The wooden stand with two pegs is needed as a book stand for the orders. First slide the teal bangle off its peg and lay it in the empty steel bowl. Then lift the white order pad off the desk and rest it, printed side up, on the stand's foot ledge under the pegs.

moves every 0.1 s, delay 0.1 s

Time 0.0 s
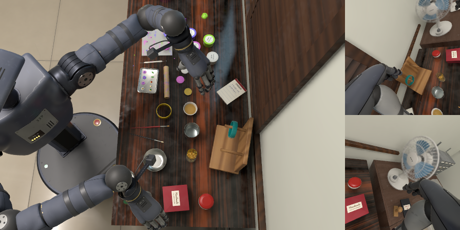C571 R486773266500600500569500428096t515488623i521606624m504606625r487607622l472604602e395727250 L518748367500600500431500572096t515512623i521394624m504394625r487393622l472396602e481757434

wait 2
Li501500500r500511501l500502501
Li502500500m501500500r500542494l502524507
Lm502500500r502564467l506554496
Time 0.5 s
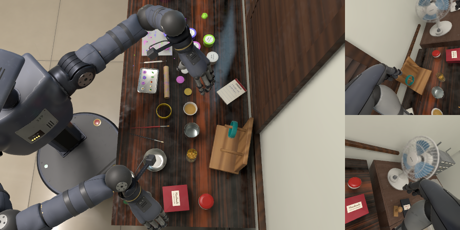C571 R486773266500600500569500428096t515488623i521606624m504606625r487607622l472604602e395727250 L518748367500600500431500572096t515512623i521394624m504394625r487395622l472396602e481757434

Li502500500r503553448l507562468
Lr502526452l504540454
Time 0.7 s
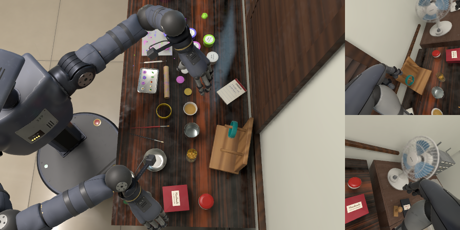C571 R486773266500600500569500428096t515488623i521606624m504606625r487607622l472604602e395727250 L518748367500600500431500572096t515512623i523395624m505394625r488434615l474420609e481757434

R500500500 Ll502514464
Lr500500492
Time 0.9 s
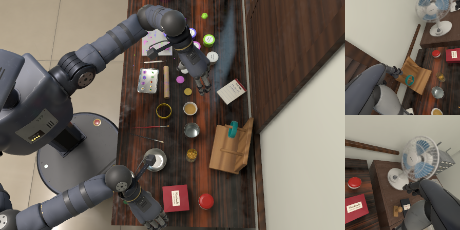C571 R486773266500600500569500428096t515488623i521606624m504606625r487607622l472604602e395727250 L518748367500600500431500572096t515512623i524395624m506394625r490460575l478461578e481757434

Lt500499500i500501500m500501500l501500497
L503503498500501499500r500499499l501500498
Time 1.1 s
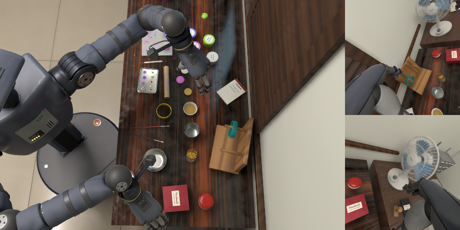C571 R487773266500600500569500428096t515488623i521606624m504606625r487607622l472604602e395727250 L518748367500600500431500572096t515512623i524395624m506394625r490460568l478462564e481757434

L508508494500503497500i500502501l500499496
L516517490500506494500t500499501m500502500l501500498
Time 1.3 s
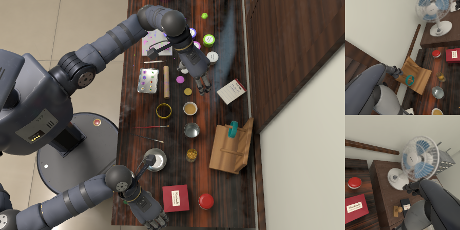C571 R486773266500600500569500428096t515488623i521606624m504606625r487607622l472604602e395727250 L519748366501600500431501572096t515511623i524396624m506394625r490460567l479462563e481758434

L524526486499510491500t500498501i500502501m500503500l500500498
L531534483499513487500
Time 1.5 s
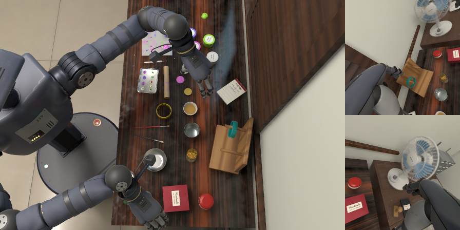C571 R486773266500600500569500428096t515488623i521606624m504606625r487607622l472604602e395727250 L522751364505600500434503575096t515511623i524396625m506395625r490460566l479461561e481760434

L536540482498514484500t500499500i499500500m500501500
L538545483497516482500t500497501i500501500m500502500r500500499
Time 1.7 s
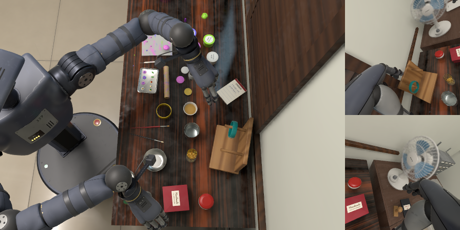C571 R487773266500600500569500428096t515488623i521606624m504606625r487607622l472604602e395727250 L531761360516599498445511583096t515509624i524397625m506397625r490460566l478461560e481769433

L537547487495517481500t500487503i500506502m500507501r500500498l501499498e491549493
L533546493493518480500t500496501i501500500m500502500r500500499l500499499e486554491
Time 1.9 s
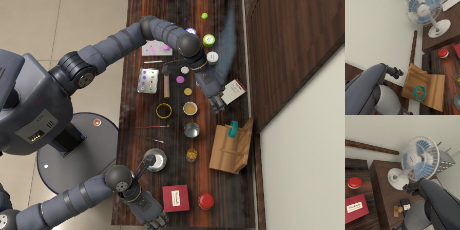C571 R487773266500600500569500428096t515488623i521606624m504606625r487607622l472604602e395727250 L538768357525597494454517587096t515509624i523397625m506397625r490460566l478461560e480774432

L528544499492518480500t500489502i500503501m500505500r500500499l500499498e481556489
L523542504490518480500t500504498i500501499m500500499r500500501l500500501e478554486
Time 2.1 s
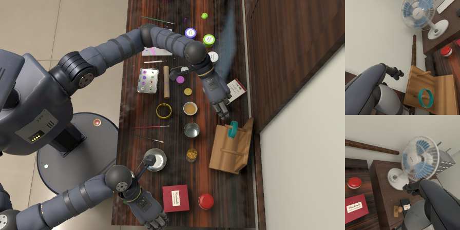C571 R487773266500600500569500428096t515488623i521606624m504606625r487607622l472604602e395727250 L546778354538592485469527591085t515501626i524401626m506402626r490460565l479461559e478785430

L520540507489517479500t500495501i500503501m500505500r501500500l501500500
L517541504490515481500t500486501i499507501m500509500r500500497l501500498
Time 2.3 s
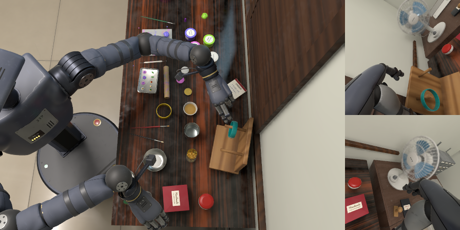C571 R487773266500600500569500428096t515488623i521606624m504606625r487607622l472604602e395727250 L552789355550581470491540591083t515501626i524402626m506403625r490460565l478461559e471802426

L516542498492513484500t500500499i500499500m500501500r500500501l501500500
L513536492495509489500t500507498i500499499m501496500l500500501
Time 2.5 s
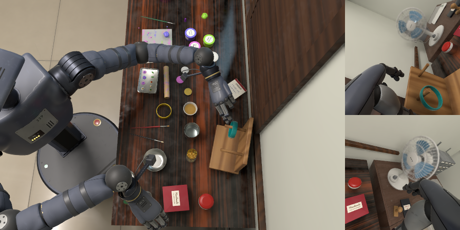C571 R486773266500600500569500428096t515488623i521606624m504606625r487607622l472604602e395727250 L556795356555574461503545589078t515497626i524403627m506406625r490460565l479461559e469806423

L508526490497505495500r500500502
L504514493499502498500r500500501
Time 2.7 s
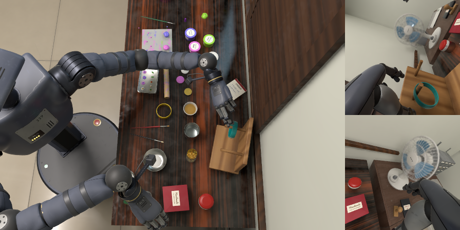C571 R487773266500600500569500428096t515488623i521606624m504606625r487607622l472604602e395727250 L559803354558567453513549586078t515497626i523403627m506405625r490460565l479461559e468811418

L501505497m500499500
hold
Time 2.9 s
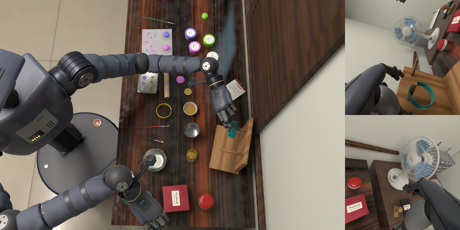C571 R487773266500600500569500428096t515488623i521606624m504606625r487607622l472604602e395727250 L560807352558565451515550585087t515504625i524402626m507402625r490460566l479461560e468813416

Lt500501500
hold
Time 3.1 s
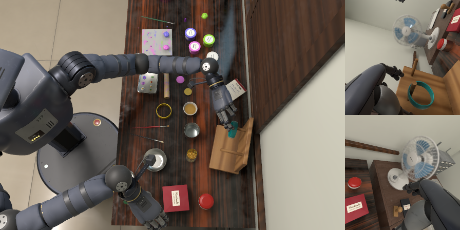C571 R487773266500600500569500428096t515488623i521606624m504606625r487607622l472604602e395727250 L560807352558565452515549586088t515505624i524402626m507402625r490460566l479461560e468813416

L501504498
L503511494501499500500t500499500i500499500
L504516490t500497501i500499500m500501500
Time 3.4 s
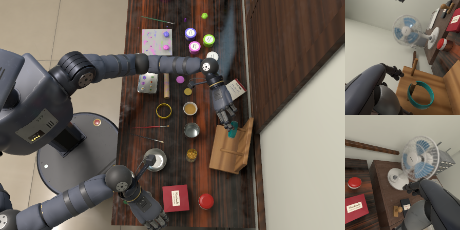C571 R487773266500600500569500428096t515488623i521606624m504606625r487607622l472604602e395727250 L560808351558565452515549586088t515505624i524402626m507402625r490460566l479461560e468813415

L505517489t500492501i500502500m500504500r500500498l500500498
L505516490t500499500i500499500m500501500r500500499l500501500
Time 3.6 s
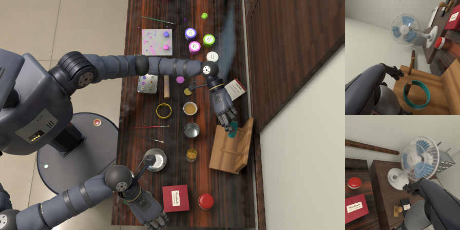C571 R486773266500600500569500428096t515488623i521606624m504606625r487607622l472604602e395727250 L561811349559566453515549586087t515504625i524401626m507402625r490460566l479461560e468814414

L504514491t500496500i500501500m500502500r500500499l500500499
L502509494t500503499i500502500m500499500r500500501l500500501
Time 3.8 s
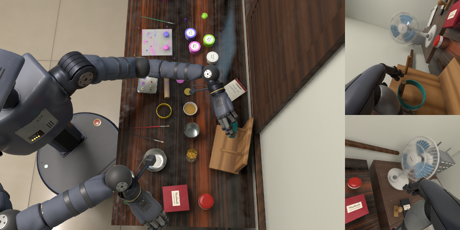C571 R487773266500600500569500428096t515488623i521606624m504606625r487607622l472604602e395727250 L562816347558566453515549586082t515500625i524401626m506404625r490460565l478461559e468815411

Lt500499500i500501500m500502500
Lt500495500i500503500m500504500r500500499l501500499
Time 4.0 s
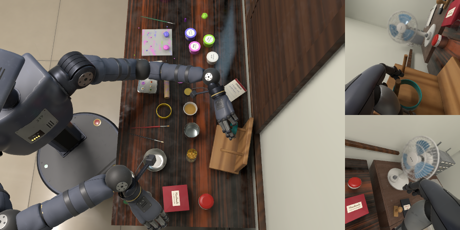C571 R487773266500600500569500428096t515488623i521606624m504606625r487607622l472604602e395727250 L563817346559566453515549586081t515500625i524403626m506404625r490460565l478461559e468815410

L499500500t500496500i500505500m500505500r500500501l501500500
Lt500491500i500510500m500511500
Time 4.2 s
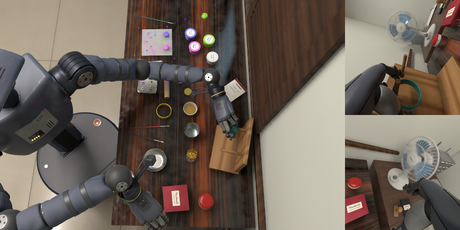C571 R487773266500600500569500428096t515488623i521606624m504606625r487607622l472604602e395727250 L563817346559566453515549586078t515498625i524404626m506407625r490460565l479461559e468815410

L500501499t500493499i500509499m500505500r500500501l500500501
Lt500498500i500508500m500505500
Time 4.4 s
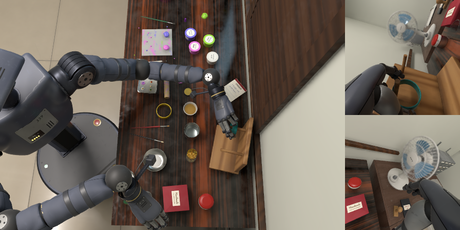C571 R487773266500600500569500428096t515488623i521606624m504606625r487607622l472604602e395727250 L563817346559566453515549586071t515496625i523409626m506410625r490460566l479461559e468815410

L500500500i500497500m500501500
Lt501494500i500498500m500503499r500500498l500500498
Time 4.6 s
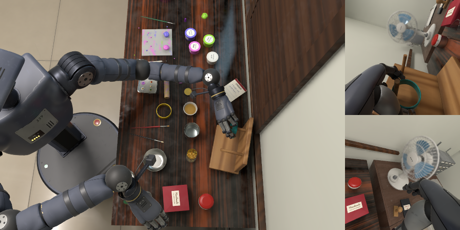C571 R486773266500600500569500428096t515488623i521606624m504606625r487607622l472604602e395727250 L563817345559566453515549586068t515495624i524412625m506412625r490460566l479461559e468815410

Lt501489500i499500500m500505499r500500497
Li500503500l501500497
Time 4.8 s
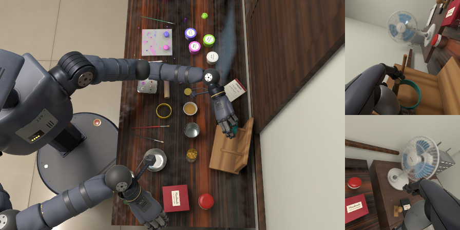C571 R486773266500600500569500428096t515488623i521606624m504606625r487607622l472604602e395727250 L563817345559566453515549586069t515495625i524410626m506412625r490460566l479461559e468815410

Lt500489500i500506500m500509499r500500497l501499497
Lr500500497
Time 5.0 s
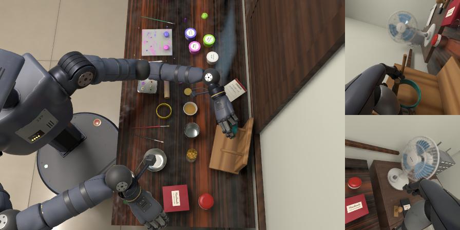C571 R487773266500600500569500428096t515488623i521606624m504606625r487607622l472604602e395727250 L563817345559566453515549586067t516493625i523411626m506411625r490460563l479461557e468815410

L500501499l500500498
Lr500500497l500500498
hold
Lr500499497l500499498
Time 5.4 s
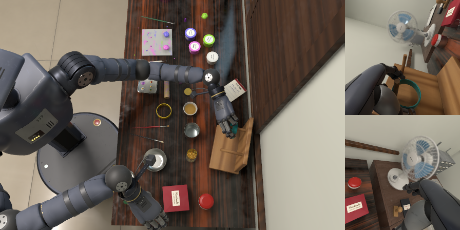C571 R486773266500600500569500428096t515488623i521606624m504606625r487607622l472604602e395727250 L563817345559566453515549586066t515493625i524412625m506412625r490460561l479460555e468815410

hold
L499499500
L495494501r499499498l500499498
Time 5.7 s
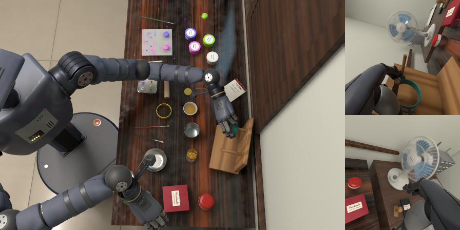C571 R486773266500600500569500428096t515488623i521606624m504606625r487607622l472604602e395727250 L563817345559566453515549586066t515493625i524412625m506412625r490459558l479459553e468816410

L490489502499500499500
L485487503
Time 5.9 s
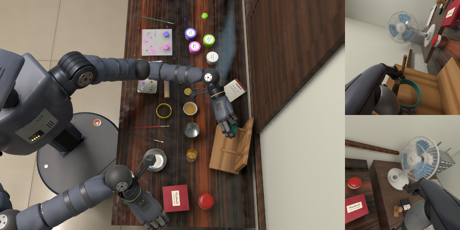C571 R487773266500600500569500428096t515488623i521606624m504606625r487607622l472604602e395727250 L562817345558566453515549586066t515494625i524412625m506412625r490459558l479459552e468816411

L480488504500499499500t500488499r500498499
L478490505
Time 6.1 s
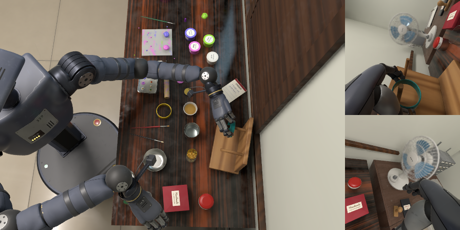C571 R487773266500600500569500428096t515488623i521606624m504606625r487607622l472604602e395727250 L559814346559565452515549586066t515494625i524412625m506413625r490459556l478458551e466816413

L478492504500499500500
L482491503
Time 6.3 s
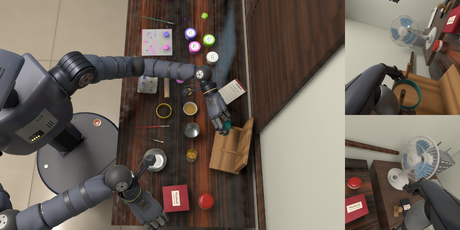C571 R486773266500600500569500428096t515488623i521606624m504606625r487607622l472604602e395727250 L554812347560565453514549586066t515494624i524412625m506412625r490457556l478458551e462817415

L485489500500499502500
L482490494501498507500
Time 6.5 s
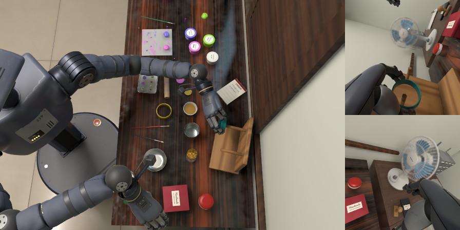C571 R486773266500600500569500428096t515488623i521606624m504606625r487607622l472604602e395727250 L549809348560565454513549586066t515494624i524412625m506412625r490457556l478458551e459818418

L475493489501496513500
L466498484502494519500
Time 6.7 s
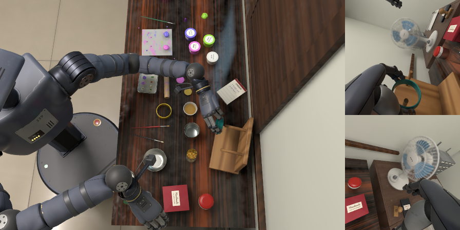C571 R487773266500600500569500428096t515488623i521606624m504606625r487607622l472604602e395727250 L546808347558568455510549587066t515494624i524412625m506412625r490457556l478458551e458817419

L459503479503493523500
L456507477503493525500
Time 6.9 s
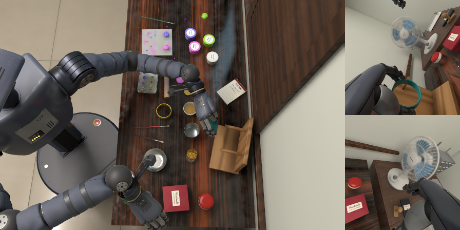C571 R487773266500600500569500428096t515488623i521606624m504606625r487607622l472604602e395727250 L539808344550576458500549587066t515494624i524412625m506412625r490457556l478458551e457816422

L456509476503493526500
L456511476503492527500
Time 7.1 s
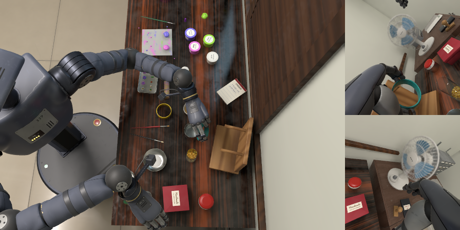C571 R486773266500600500569500428096t515488623i521606624m504606625r487607622l472604602e395727250 L529809339538585463486545588066t515494624i524412625m506412625r490457556l478458551e457815424

L456513476503492527500
L455514476503492527500
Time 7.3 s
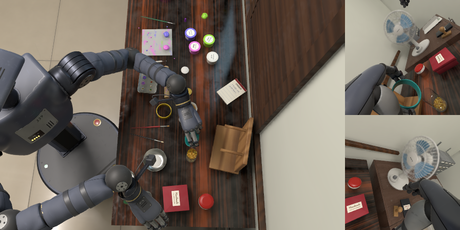C571 R487773266500600500569500428096t515488623i521606624m504606625r487607622l472604602e395727250 L516813333518593467470537588066t515494624i524412625m506412625r490457556l478458551e458815423

L454516477503491527500e501510486
L454519478503491526500e495514483
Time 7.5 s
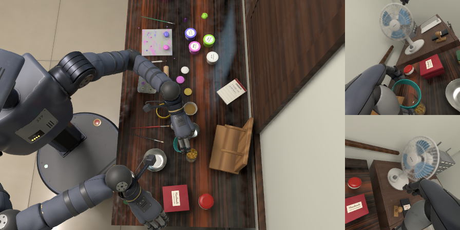C571 R487773266500600500569500428096t515488623i521606624m504606625r487607622l472604602e395727250 L508816329506595470461530587066t515494624i524412625m506412625r490457556l478458551e458816422

L455522479503491524500e491516484
L462525483502493519500
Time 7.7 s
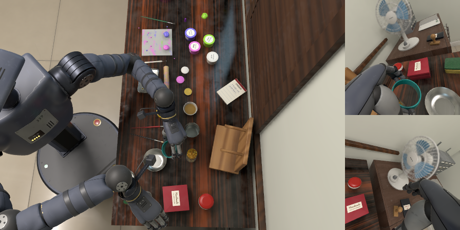C571 R487773266500600500569500428096t515488623i521606624m504606625r487607622l472604602e395727250 L498820324489595472450519584066t515494624i524412625m506412625r490457556l478458551e457819418

L471527488501495514500
L483525494501497508500
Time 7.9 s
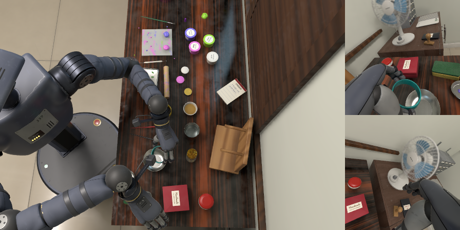C571 R486773266500600500569500428096t515488623i521606624m504606625r487607622l472604602e395727250 L489825320477593472443510582066t515494624i524412625m506412625r490457556l478458551e455822415

L493519497501498503500
L498510499500499501500
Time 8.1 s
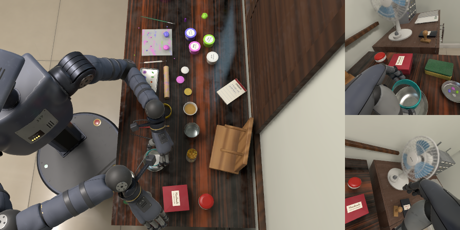C571 R486773266500600500569500428096t515488623i521606624m504606625r487607622l472604602e395727250 L484831319471592472440505580066t515494624i524412625m506412625r490457556l478458551e451825415

hold
hold
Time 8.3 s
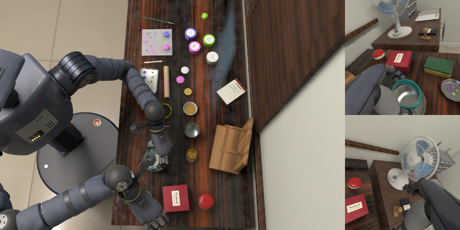C571 R487773266500600500569500428096t515488623i521606624m504606625r487607622l472604602e395727250 L484833318470591472440505580066t515494624i524412625m506412625r490457556l478458551e449825415

hold
hold
L500507500
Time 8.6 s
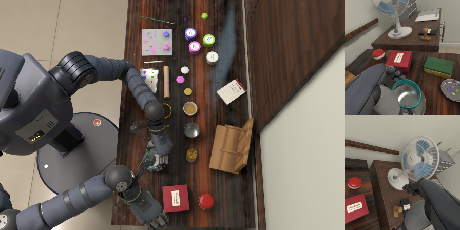C571 R487773266500600500569500428096t515488623i521606624m504606625r487607622l472604602e395727250 L484833318470591472440505580066t515494624i524412625m506412625r490457556l478458551e449825415

L500514501
L499516501
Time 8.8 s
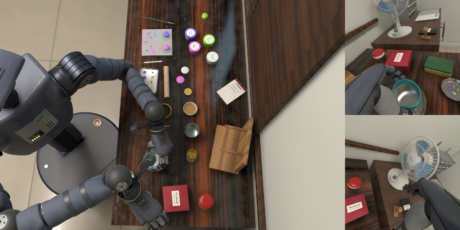C571 R487773266500600500569500428096t515488623i521606624m504606625r487607622l472604602e395727250 L484835318470591472440505580066t515494624i524412625m506412625r490457556l478458551e449825415

L499515500t500491500i499503500m500506500
L500509500t500497500i500501500m500502500
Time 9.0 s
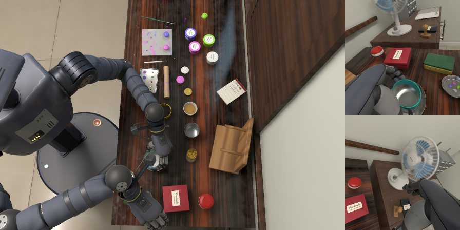C571 R487773266500600500569500428096t515488623i521606624m504606625r487607622l472604602e395727250 L484839319470591472440505580066t515494624i524412625m506412625r490457556l478458551e447826416

L500504500t500501500i500499500m500499500
Lt500502500i500498500m500498500
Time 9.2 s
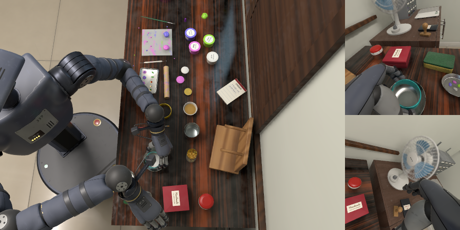C571 R487773266500600500569500428096t515488623i521606624m504606625r487607622l472604602e395727250 L484840318470591472440505580068t515495624i524411625m506412625r490457556l478458551e446826416

Lt500503500i500496500m500497500
Lt500504500i500495500m500496500
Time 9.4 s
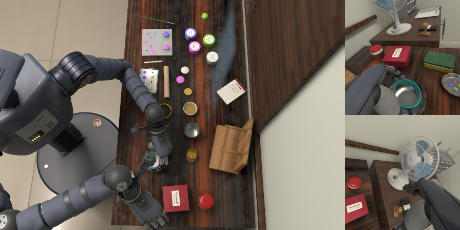C571 R487773266500600500569500428096t515488623i521606624m504606625r487607622l472604602e395727250 L484840318470591472440505580071t515496624i524410625m506410625r490457556l478458551e445826416

Lt500509500i500493500m500492500r500502503l500501504
Lt500507500r500503504l500501503
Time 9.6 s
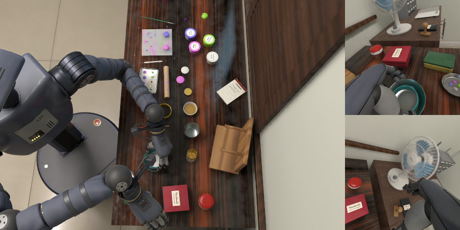C571 R486773266500600500569500428096t515488623i521606624m504606625r487607622l472604602e395727250 L484840318470591472440505580075t515498624i524407625m506408625r490457556l478458551e445826416

Lm500496500r500501505l501502506
L500498500r500501503l500500503
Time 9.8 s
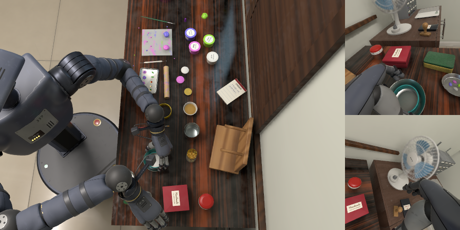C571 R487773266500600500569500428096t515488623i521606624m504606625r487607622l472604602e395727250 L484840318470591472440505580086t515504624i524403625m506403625r490459559l478459554e445826416

L501491501l500500503
L503483503501501500500r500500502l500500502
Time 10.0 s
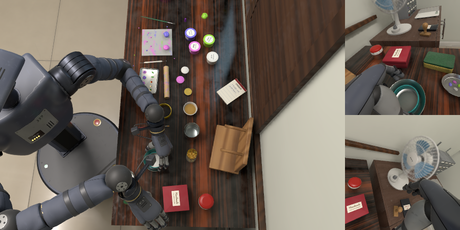C571 R486773266500600500569500428096t515488623i521606624m504606625r487607622l472604602e395727250 L484840318470591472440505580086t515504624i524403625m506403625r490459561l478460556e446826416

L509475510502501498500r500500502
L517470518502500497500m500499500r500500502
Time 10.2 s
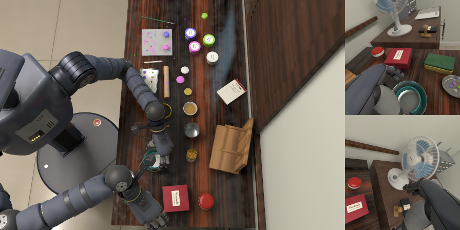C571 R486773266500600500569500428096t515488623i521606624m504606625r487607622l472604602e395727250 L485835320470592473440504580086t515504624i524403625m506403625r490459562l478460557e448825416

L526471527503500495500r500500502l501500501e517484512
L533474535505501493500t500501500i500499500r500500502e516481515
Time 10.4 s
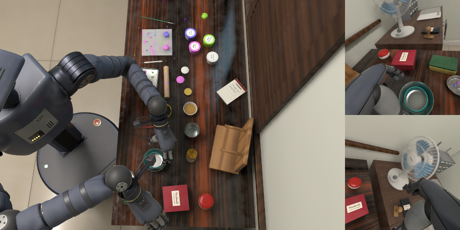C571 R486773266500600500569500428096t515488623i521606624m504606625r487607622l472604602e395727250 L489829324473593475440505580086t515504624i524403625m506403625r490459563l478460558e452822418

L537479539506500491500r500500502
L539484540508499490500i500499500m500499500l500501501
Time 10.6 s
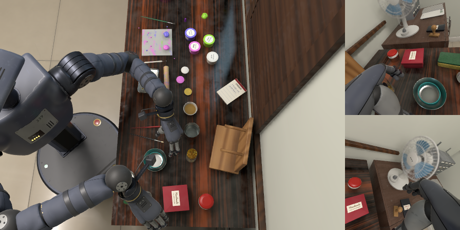C571 R487773266500600500569500428096t515488623i521606624m504606625r487607622l472604602e395727250 L497824333479595479441505581088t515505624i524402625m506402625r490459565l479460559e455818421

L540490539510499488500r500500501
L540495538513498486500i500499500
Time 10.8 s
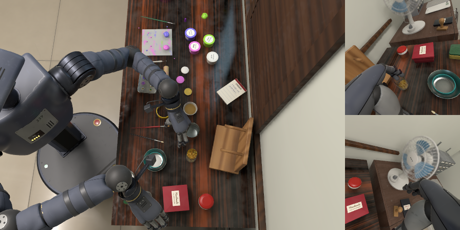C571 R487773266500600500569500428096t515488623i521606624m504606625r487607622l472604602e395727250 L506821342487598484441505580089t515505624i524402625m506402625r490460565l479461559e458814425

L539503533516497484500
L537509528518497482500t500501500i500499500m500499500
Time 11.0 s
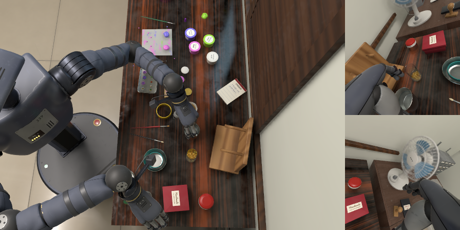C571 R487773266500600500569500428096t515488623i521606624m504606625r487607622l472604602e395727250 L515820350498600494440503580089t515505624i524401625m506401625r490460566l478461560e459810428

L534515523520497481500
L532519520520497481500m500499500
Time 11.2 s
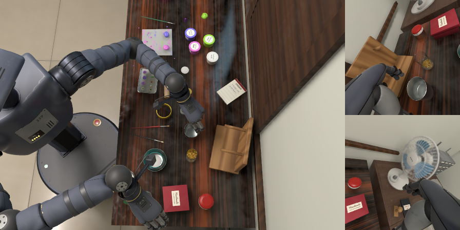C571 R487773266500600500569500428096t515488623i521606624m504606625r487607622l472604602e395727250 L524823356511599508438501579090t515506624i524401625m506401625r490460566l478461560e461806431

L533521520519497481500
L534522522519499481500t500501500i500499500m500499500
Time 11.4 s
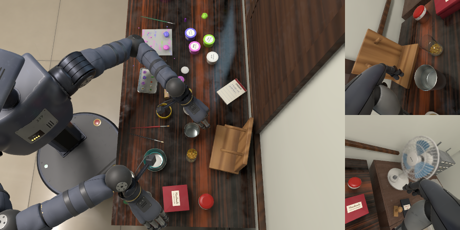C571 R486773266500600500569500428096t515488623i521606624m504606625r487607622l472604602e395727250 L531827361524594523436497577091t515506624i524400625m506400625r490460566l478461560e462804432

L536522528517501481500
L539520534513502482500
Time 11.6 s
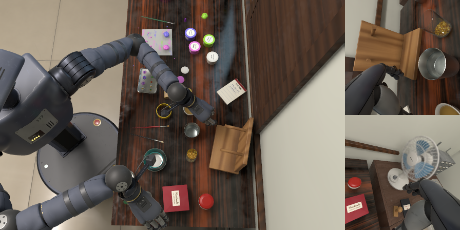C571 R487773266500600500569500428096t515488623i521606624m504606625r487607622l472604602e395727250 L540831367537586536435496576092t515507624i524400625m506400625r490460566l478461560e463803433

L539517539509503484500
L538514542506504486500
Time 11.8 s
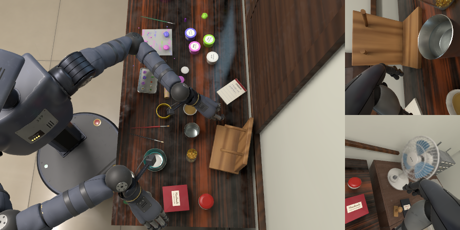C571 R487773266500600500569500428096t515488623i521606624m504606625r487607622l472604602e395727250 L551836377550575543437498577093t515507624i524399625m507400625r490460566l478461560e460802435

L538513544504505488500
L537513543502505489500
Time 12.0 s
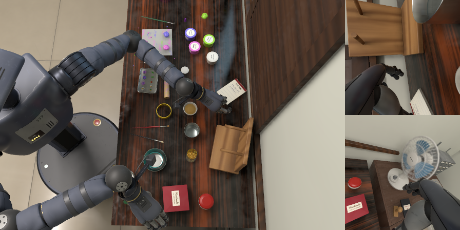C571 R487773266500600500569500428096t515488623i521606624m504606625r487607622l472604602e395727250 L557838384556570544439500579093t515507624i524399625m507400625r490460566l478461560e458802436

L531515538501504490500
L524518530501503492500
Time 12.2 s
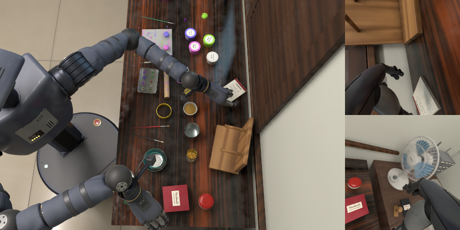C571 R487773266500600500569500428096t515488623i521606624m504606625r487607622l472604602e395727250 L566840394563565543442503581093t515507624i524399625m507400625r490460566l478461560e457801438

L515519519500502495500
L507517509
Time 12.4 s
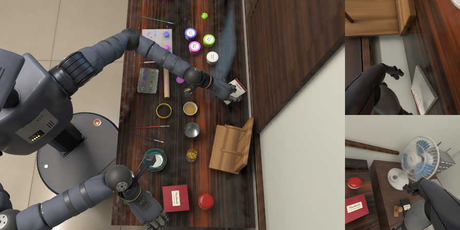C571 R487773266500600500569500428096t515488623i521606624m504606625r487607622l472604602e395727250 L571845400568561541444506582093t515507624i524399625m507400625r490460566l478461560e457802438

L502510503
hold
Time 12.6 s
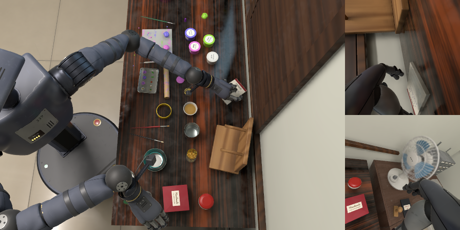C571 R487773266500600500569500428096t515488623i521606624m504606625r487607622l472604602e395727250 L571848401568561541444506582093t515507624i524399625m507400625r490460566l478461560e457802437

hold
L499500499
hold
L500502500500501499500
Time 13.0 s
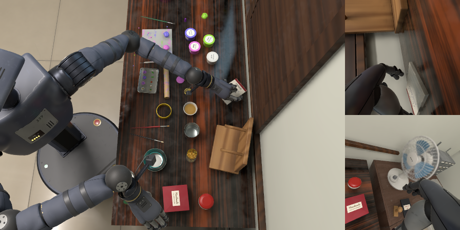C571 R486773266500600500569500428096t515488623i521606624m504606625r487607622l472604602e395727250 L571848401568561541444507582093t515507624i524399625m507400625r490460566l478461560e457803437

L499505501
L499506501
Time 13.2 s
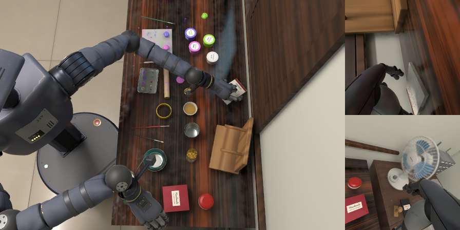C571 R487773266500600500569500428096t515488623i521606624m504606625r487607622l472604602e395727250 L572848401569560541445507583093t515507624i524399625m507400625r490460566l478461560e456803437

L500506500t500498500i500501500m500501500
L500505500i500502500
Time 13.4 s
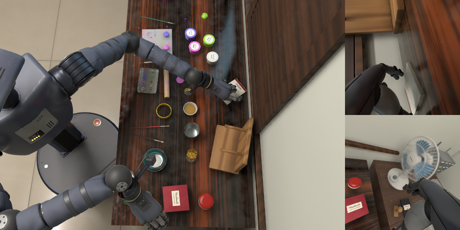C571 R487773266500600500569500428096t515488623i521606624m504606625r487607622l472604602e395727250 L571849401569560541445507583093t515507624i524399625m507400625r490460566l478461560e456804436

L499504500
L500504500
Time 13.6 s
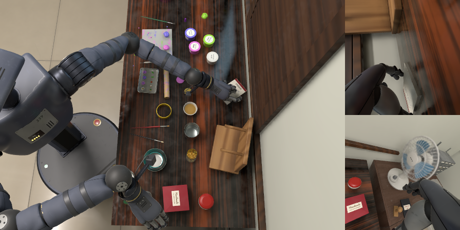C571 R487773266500600500569500428096t515488623i521606624m504606625r487607622l472604602e395727250 L571851401569560541445507583090t515506624i524400625m507400625r490460566l478461560e456805436

L500504500
L500505500
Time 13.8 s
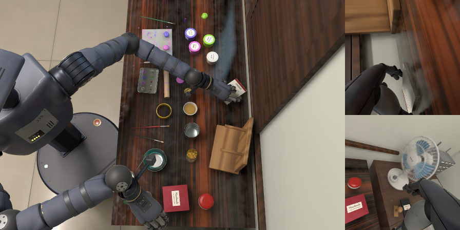C571 R486773266500600500569500428096t515488623i521606624m504606625r487607622l472604602e395727250 L571851401569560541445507583090t514505624i524401625m506401625r490460566l478461560e456805435

R500500500 L500507500
L500500501t502500501i501499500
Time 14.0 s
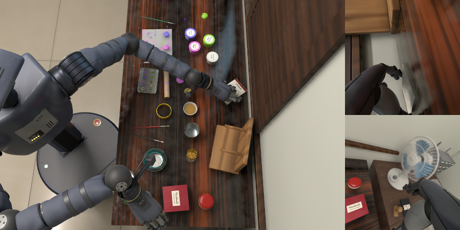C571 R486773266500600500569500428096t515488623i521606624m504606625r487607622l472604602e395727250 L571852401569560541445507583090t513506624i523402625m506401625r490460566l478461560e456805435

Lt503499501i502499500
hold
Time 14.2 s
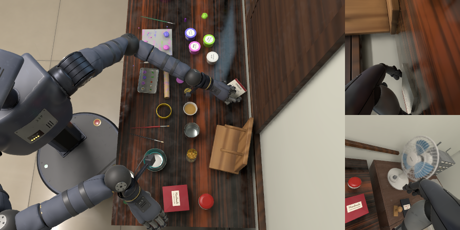C571 R486773266500600500569500428096t515488623i521606624m504606625r487607622l472604602e395727250 L571852401569560541445507583090t513506624i523401625m506401625r490460566l478461560e456805435

hold
Lt502499500
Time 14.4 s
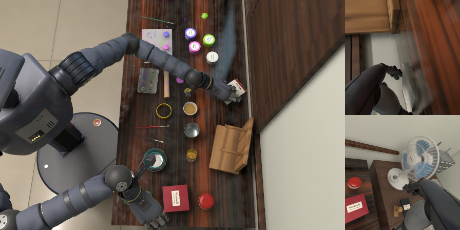C571 R486773266500600500569500428096t515488623i521606624m504606625r487607622l472604602e395727250 L571852401569560541445507583090t514506624i523401625m506401625r490460566l478461560e456805435

hold
Lt501493500i500508500m500508500
Lt501488500i500512500m500512500
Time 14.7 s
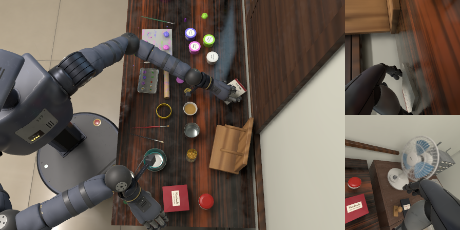C571 R486773266500600500569500428096t515488623i521606624m504606625r487607622l472604602e395727250 L571852401569560541445507583090t514506624i523400625m506401625r490460566l478461560e456805435

Lt501488500i500512500m500512500
Lt501499500i501501500m500501500
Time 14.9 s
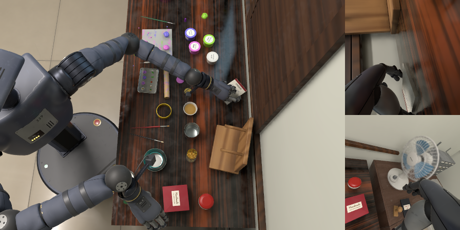C571 R486773266500600500569500428096t515488623i521606624m504606625r487607622l472604602e395727250 L571851401569560541445507583079t514500624i523406625m506407625r490460566l478461560e456805435

Lt501497501i501502501m500499500r500500499l500500499
Lt501493501i500504501m500499500r500500497l501500497
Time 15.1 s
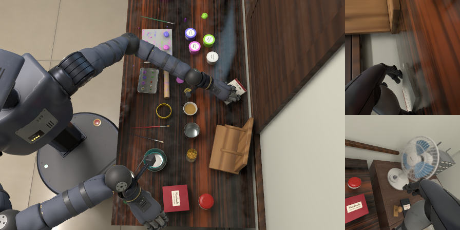C571 R486773266500600500569500428096t515488623i521606624m504606625r487607622l472604602e395727250 L571851401569560541445507583075t514499624i523407625m506411625r490460566l478461560e456805435

Lt501492501
Lt501491501i500506501m500503500r500500497l501499497
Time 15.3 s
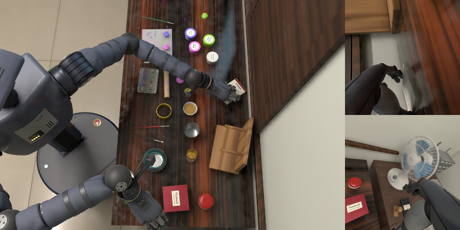C571 R486773266500600500569500428096t515488623i521606624m504606625r487607622l472604602e395727250 L571851401569560541445507583074t514498625i523407625m506411625r490460563l479461557e456805435

L500502500r500500497l501499497
L500503500i501507500
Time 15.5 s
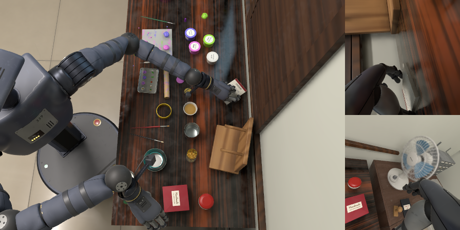C571 R486773266500600500569500428096t515488623i521606624m504606625r487607622l472604602e395727250 L571851401569560541445507583073t514497625i523406626m506412625r490460562l479461556e456805435

Lt502493500i501506500r500500497l500500498
L500501500r500500497l500500498
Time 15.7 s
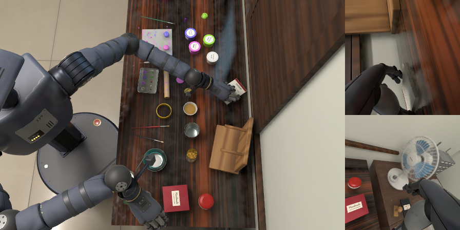C571 R486773266500600500569500428096t515488623i521606624m504606625r487607622l472604602e395727250 L571852401569560541445507583073t513497625i523407625m506413625r490460560l479460554e456805435

L500498500
L500496500t502492500i501507501m500502500r500499497l500499498
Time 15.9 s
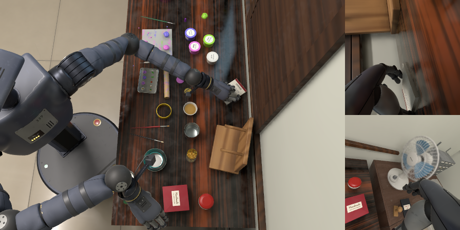C571 R486773266500600500569500428096t515488623i521606624m504606625r487607622l472604602e395727250 L571851401569560541445507583073t514497625i523406625m506413625r490460559l479460553e456805435

L500492500i500509501
L500486500
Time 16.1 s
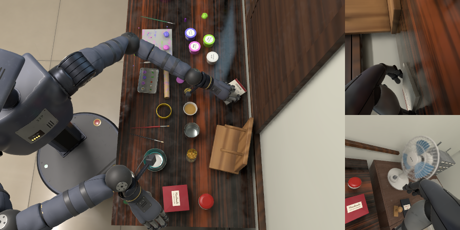C571 R487773266500600500569500428096t515488623i521606624m504606625r487607622l472604602e395727250 L571851401568560541445507583072t515497625i524406625m506414625r490459558l479460552e456805436

L500485500
R500500500 L499492500r499499499l500499499
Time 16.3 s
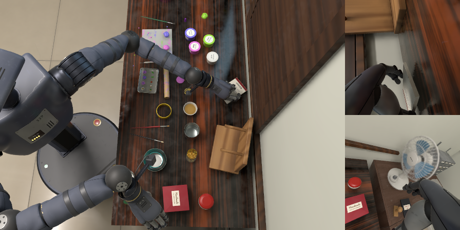C571 R486773266500600500569500428096t515488623i521606624m504606625r487607622l472604602e395727250 L571847401569560541445507583072t515497624i524407625m506415625r490459557l479459552e456802437

L500497499
hold
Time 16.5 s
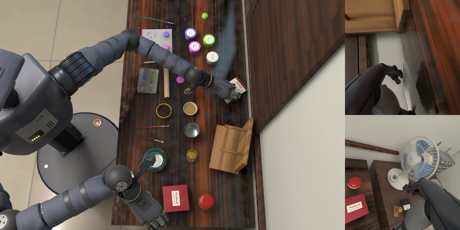C571 R486773266500600500569500428096t515488623i521606624m504606625r487607622l472604602e395727250 L571846401569560541445507583072t515497624i524407625m506415625r490458556l478459551e456802438

hold
L498491498t501490500i499509500m500501499r500499500
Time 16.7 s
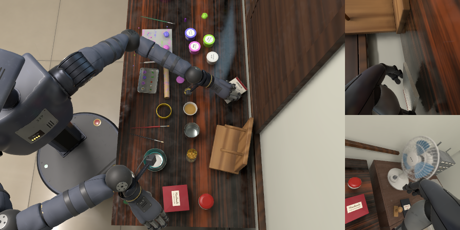C571 R487773266500600500569500428096t515488623i521606624m504606625r487607622l472604602e395727250 L571846401569560541445507583072t515497624i524407625m506415625r490458556l478458551e457802438

L495483493500499500500t501488500i499510500m500502499
L487478480500498500500t501487500i499511500
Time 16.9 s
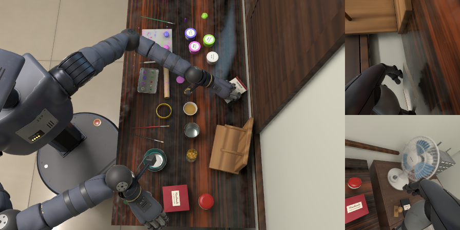C571 R487773266500600500569500428096t515488623i521606624m504606625r487607622l472604602e395727250 L571844400569560541445507583071t515497624i524407625m506415625r490458556l478458551e456802438

L480477467500497500500m500502500
L475477458500496500500
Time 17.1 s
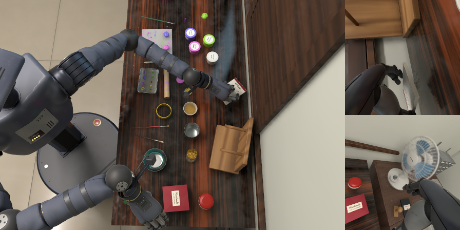C571 R487773266500600500569500428096t515488623i521606624m504606625r487607622l472604602e395727250 L566838393568560542442507582070t515497624i524407625m506417624r490457556l478458551e455804437

L472481453500495500500
L471484450500494500500
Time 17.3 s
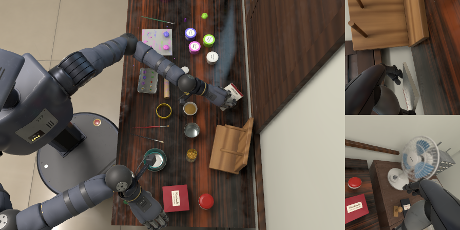C571 R487773266500600500569500428096t515488623i521606624m504606625r487607622l472604602e395727250 L560834383566560545440507579069t515497624i524407625m506418625r490457556l478458551e455809433

L472487449500494500500
L474488449500494500500
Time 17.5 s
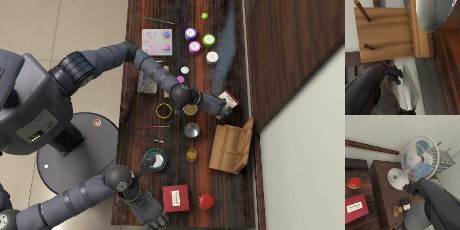C571 R487773266500600500569500428096t515488623i521606624m504606625r487607622l472604602e395727250 L555831375564560547437507577069t515497624i524407625m506418625r490457556l478458551e455812430

L476490451500494500500
L480492457500495500500
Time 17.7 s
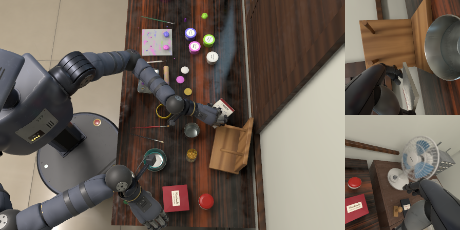C571 R487773266500600500569500428096t515488623i521606624m504606625r487607622l472604602e395727250 L550829364562560550433507574069t515497624i524407625m506418625r490457556l478458551e457817422

L484494462500496501500
L485494460500495501500
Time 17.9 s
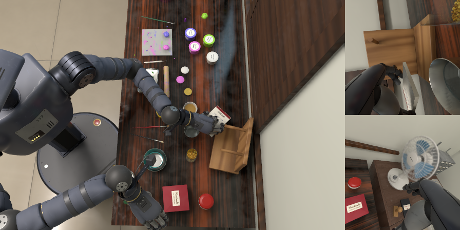C571 R487773266500600500569500428096t515488623i521606624m504606625r487607622l472604602e395727250 L546827355560560552431507572069t515496624i524407625m506418625r490457556l478458551e459820414

L484494455500494500500
L486495455500493500500
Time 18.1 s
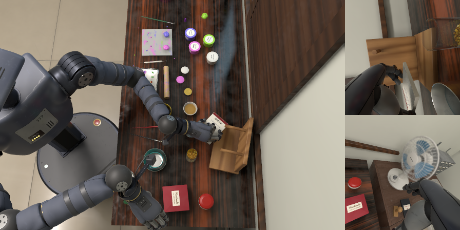C571 R487773266500600500569500428096t515488623i521606624m504606625r487607622l472604602e395727250 L542826346558561555428507569069t515496624i524407625m506418625r490457556l478458551e461823405

L490497457500493500500
L496500459500492500500
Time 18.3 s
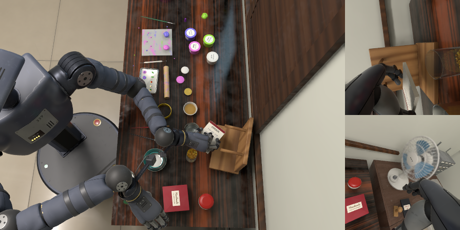C571 R487773266500600500569500428096t515488623i521606624m504606625r487607622l472604602e395727250 L540825336555561558424507565069t515496624i524407625m506418625r490457556l478458551e462826393

L501503462500491500500
L509507468499490500500
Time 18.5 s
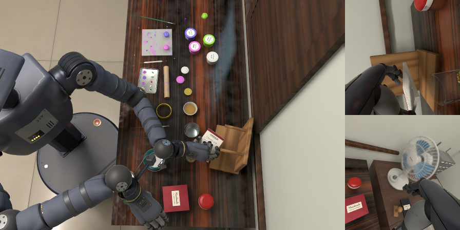C571 R487773266500600500569500428096t515488623i521606624m504606625r487607622l472604602e395727250 L539825326550560562419507558069t515496624i524407625m506418625r490457556l478458551e464826377

L517513477499488500500
L524521490500487500500
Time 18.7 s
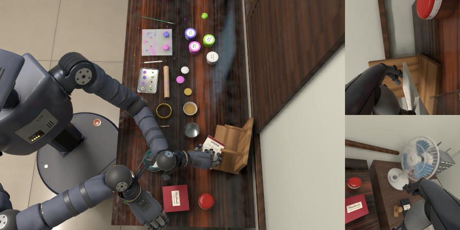C571 R486773266500600500569500428096t515488623i521606624m504606625r487607622l472604602e395727250 L542828321544561566414507550069t515496624i524407625m506418625r490457556l478458551e465824368

L528526503500487500500
L528527515499488500500
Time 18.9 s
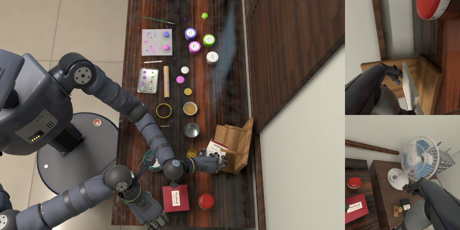C571 R487773266500600500569500428096t515488623i521606624m504606625r487607622l472604602e395727250 L548834321537561571409507541069t515496624i524407625m506418625r490457556l478458551e466822363

L525524522499490500500
L519518523500493500500
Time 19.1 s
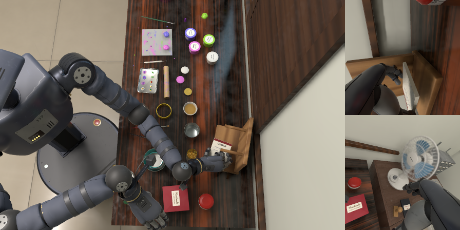C571 R487773266500600500569500428096t515488623i521606624m504606625r487607622l472604602e395727250 L552838324532561573407507535069t515496624i524407625m506418625r490457556l478458551e467821362

L513512520500495500500t502488500
L507508517
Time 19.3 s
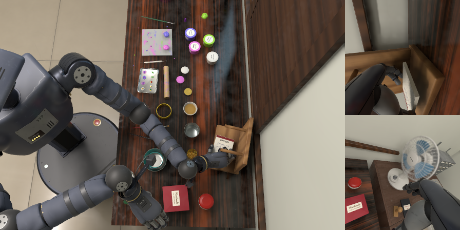C571 R487773266500600500569500428096t515488623i521606624m504606625r487607622l472604602e395727250 L556842329528561574405506531069t515496624i524407625m506418625r490457556l478458551e469820362

L504507512499499500500
L502509507
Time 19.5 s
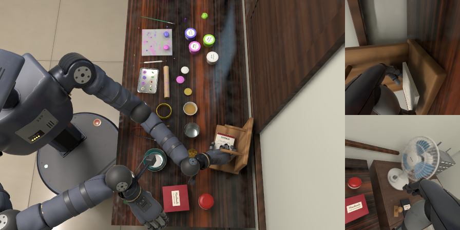C571 R487773266500600500569500428096t515488623i521606624m504606625r487607622l472604602e395727250 L557843332527561574405506529069t515496624i524407625m506418625r490457556l478458551e469820364

L501509503t501491500i499509500
L500506500t500497500i500503500
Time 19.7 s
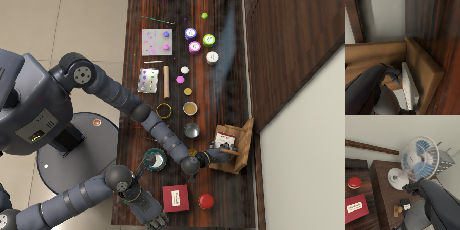C571 R487773266500600500569500428096t515488623i521606624m504606625r487607622l472604602e395727250 L558845333527562574404507529069t516496624i524407625m506418625r490457556l478458551e469821365

L499502499t500501500i500499500m500499500
Lt500502500i500498500m500498500
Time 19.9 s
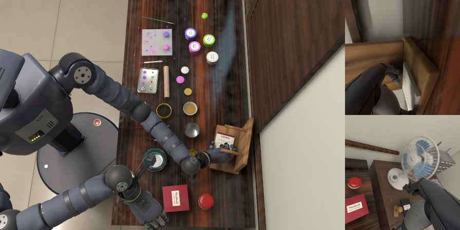C571 R487773266500600500569500428096t515488623i521606624m504606625r487607622l472604602e395727250 L558846333527562574404507529071t515498624i524406625m506418625r490457556l478458551e469821365

L499500500500500499500t500503500i500497500m500496500
L499498500499500495500t500504500i500496500m500495500
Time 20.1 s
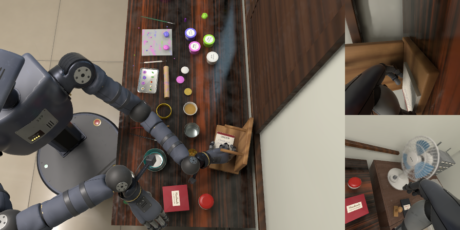C571 R487773266500600500569500428096t515488623i521606624m504606625r487607622l472604602e395727250 L557846333527561574404507529073t515499624i524405625m506416625r490457556l478458551e469821365

L498496501497500491500t500506500i500494500m500487500r500501502l500502504
L498495501496500489500i500498500r500502506l500501503
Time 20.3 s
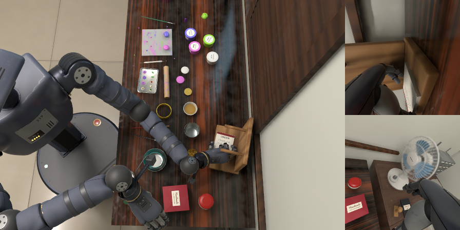C571 R487773266500600500569500428096t515488623i521606624m504606625r487607622l472604602e395727250 L557846333530561573405512529079t515501624i524402625m506413625r490457556l478458551e468821366

L498495501496500490500t500494500i499508501m500504501r500502510l501502508
L500497500498500494500t500487501i499515501m500506501e500501507
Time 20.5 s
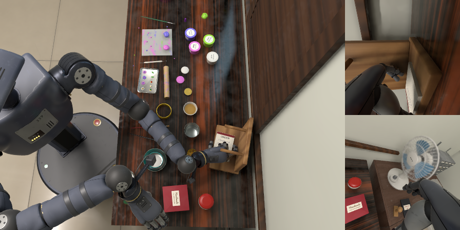C571 R487773266500600500569500428096t515488623i521606624m504606625r487607622l472604602e395727250 L557845333535561571406520528087t515505624i524400625m506404625r490459560l478460554e467823368

Lt500487500i500514500m500505500
L502501500t500495500i500505500m500504500r500500501
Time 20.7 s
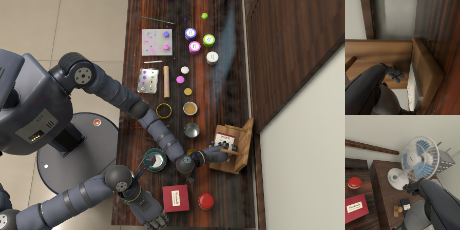C571 R486773266500600500569500428096t515488623i521606624m504606625r487607622l472604602e395727250 L557844333537560571407524528070t515496625i523411626m506412626r490460566l479461559e466823369

L502501499t500497500i500503500m500504500
L502500499i500502500m500503500
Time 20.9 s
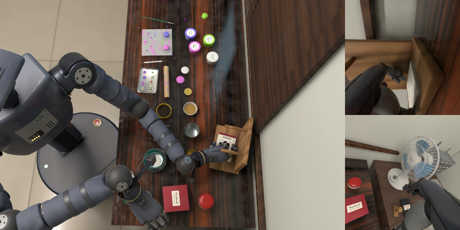C571 R487773266500600500569500428096t515488623i521606624m504606625r487607622l472604602e395727250 L558845333537560571407524528064t515492624i524414625m506413625r490460566l479461559e467823369

L502500499t500493500i500505500m500503500r500500498l500500498
L502500499t500489499i500506500m500505499r500500497
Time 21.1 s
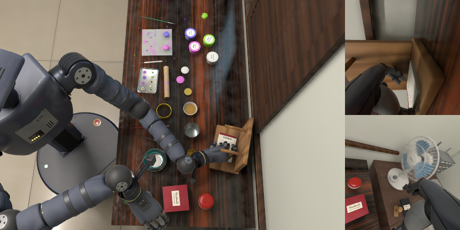C571 R486773266500600500569500428096t515488623i521606624m504606625r487607622l472604602e395727250 L558845333537560571407524528060t515491625i524417625m506415625r490460566l479461559e467823369

L502500499t500488499m500506499r500500497l501500497
L502501499t500504500i500497500m500499500r500500501l500500502
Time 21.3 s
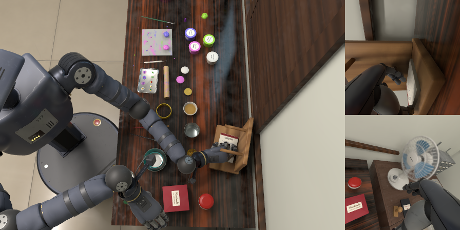C571 R487773266500600500569500428096t515488623i521606624m504606625r487607622l472604602e395727250 L559845333537560571407524528051t515485624i524419625m506418625r490460564l479461558e467822368

L502501499l500500502
Lt500510500
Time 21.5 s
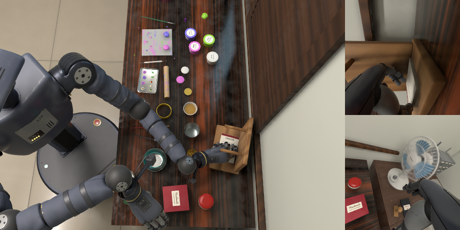C571 R486773266500600500569500428096t515488623i521606624m504606625r487607622l472604602e395727250 L559845333537560571407524528052t515485624i524419625m506418625r490460564l479461558e468822368

Lt500504500r500500501
Lt500501500
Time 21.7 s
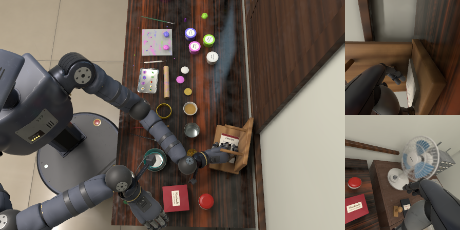C571 R487773266500600500569500428096t515488623i521606624m504606625r487607622l472604602e395727250 L559845333537560571407524528060t515491624i524416625m506416625r490460566l479461559e468822368

hold
L500499500
L499495496
L498490492
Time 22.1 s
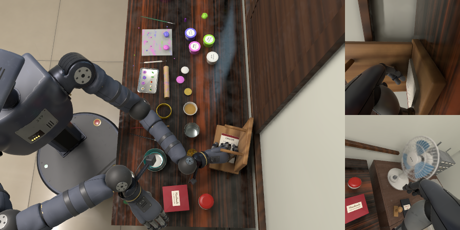C571 R487773266500600500569500428096t515488623i521606624m504606625r487607622l472604602e395727250 L559845333537560571407524528061t515491624i524416625m506416625r490460566l479461559e468822368

L496490487
L495491484500499500500
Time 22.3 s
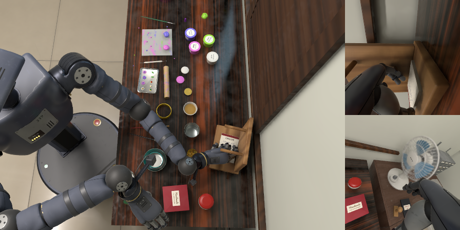C571 R487773266500600500569500428096t515488623i521606624m504606625r487607622l472604602e395727250 L559843331537560571407524528061t515491624i524416625m506416625r490460566l479461559e468822367

L495493484
L495493484499499500500
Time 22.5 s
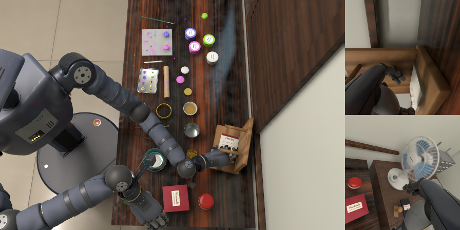C571 R486773266500600500569500428096t515488623i521606624m504606625r487607622l472604602e395727250 L558841327536560571407524527061t515491624i524416625m506416625r490460566l479461559e468821362

L495492484
L495492484t500504500i500496500m500496500
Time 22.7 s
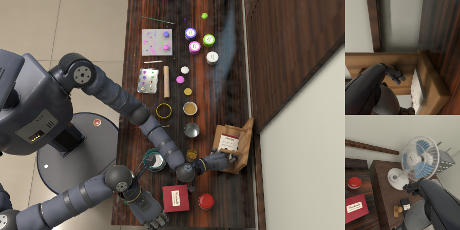C571 R487773266500600500569500428096t515488623i521606624m504606625r487607622l472604602e395727250 L557839323536561571407524527061t515491624i524416625m506416625r490460566l479461559e468820359

L495492484
L495492484i500496500m500496500
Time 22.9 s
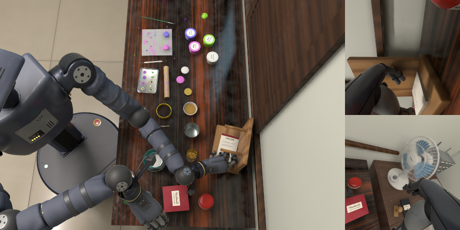C571 R487773266500600500569500428096t515488623i521606624m504606625r487607622l472604602e395727250 L556838321536561571407524526062t515492624i524415625m506415625r490460566l479461559e468819358

L495491483500501499500t500506500i500494500m500494500
L494491482t500504500i500496500m500496500
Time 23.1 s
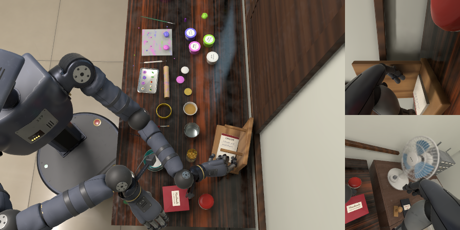C571 R487773266500600500569500428096t515488623i521606624m504606625r487607622l472604602e395727250 L555836317536561571407524527068t515495624i524412625m506412625r490460566l479461559e468818355

L494489478t500508500i500492500m500492500
L494487474t500504500i500496500m500496500
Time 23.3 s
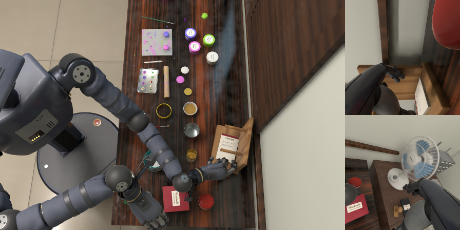C571 R487773266500600500569500428096t515488623i521606624m504606625r487607622l472604602e395727250 L553834312537561571407525527075t515498625i524408625m506408625r490460566l479461559e468816350

L495484468t500509500i500491500m500491500
L495483463t500504500i500496500m500496500
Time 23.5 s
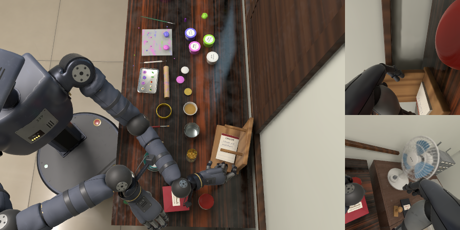C571 R487773266500600500569500428096t515488623i521606624m504606625r487607622l472604602e395727250 L552832308537561571407525527083t515502625i524404625m506405625r490460566l479461559e468815347

L496485468500501501500t500507499i500493499m500492500
L498489477501501501500
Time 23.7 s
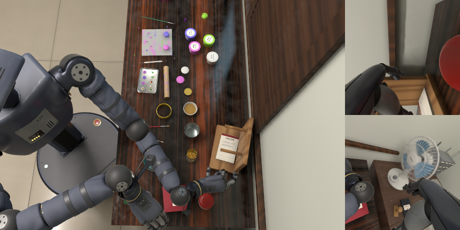C571 R487773266500600500569500428096t515488623i521606624m504606625r487607622l472604602e395727250 L551828300537561571407525527092t515507625i524399626m507401625r490460566l479461559e468810340

L499494489
hold
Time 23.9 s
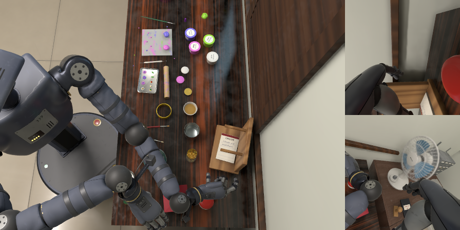C571 R486773266500600500569500428096t515488623i521606624m504606625r487607622l472604602e395727250 L551825294537560571407524528096t515510624i524396625m507396625r490460566l479461559e468805335

hold
hold
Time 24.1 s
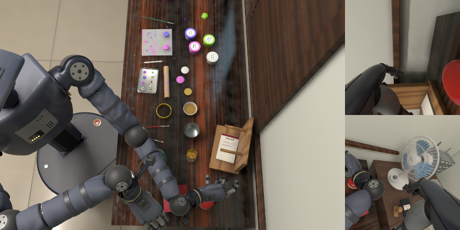C571 R487773266500600500569500428096t515488623i521606624m504606625r487607622l472604602e395727250 L551825293537560571407524528096t515510624i524396625m507396625r490460566l479461559e468805335

hold
hold
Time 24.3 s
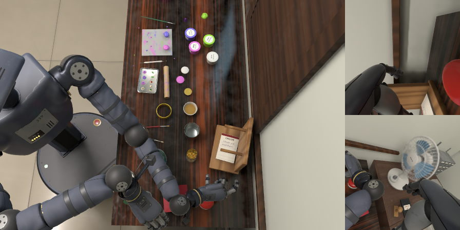C571 R487773266500600500569500428096t515488623i521606624m504606625r487607622l472604602e395727250 L551825294537560571407524528096t515510624i524396625m507396625r490460566l479461559e468806335

hold
hold
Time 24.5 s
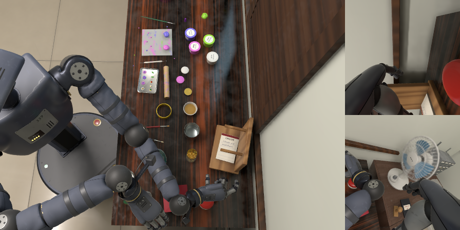C571 R487773266500600500569500428096t515488623i521606624m504606625r487607622l472604602e395727250 L551825294537560571407524528096t515510624i524396625m507396625r490460566l479461559e468806335

hold
hold
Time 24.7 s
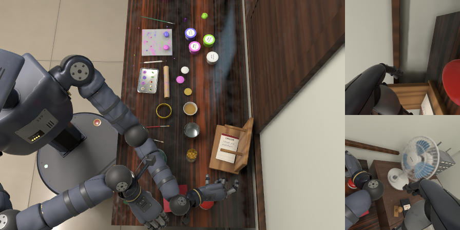C571 R487773266500600500569500428096t515488623i521606624m504606625r487607622l472604602e395727250 L551825294537560571407524528096t515510624i524396625m507396625r490460566l479461559e468806335

hold
hold
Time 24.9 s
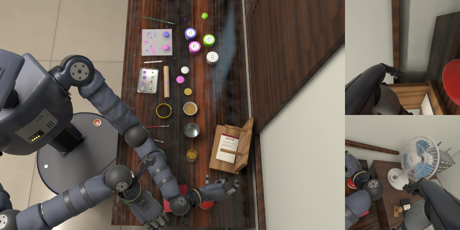C571 R487773266500600500569500428096t515488623i521606624m504606625r487607622l472604602e395727250 L551825294537560571407524528096t515510624i524396625m507396625r490460566l479461559e468806335

done
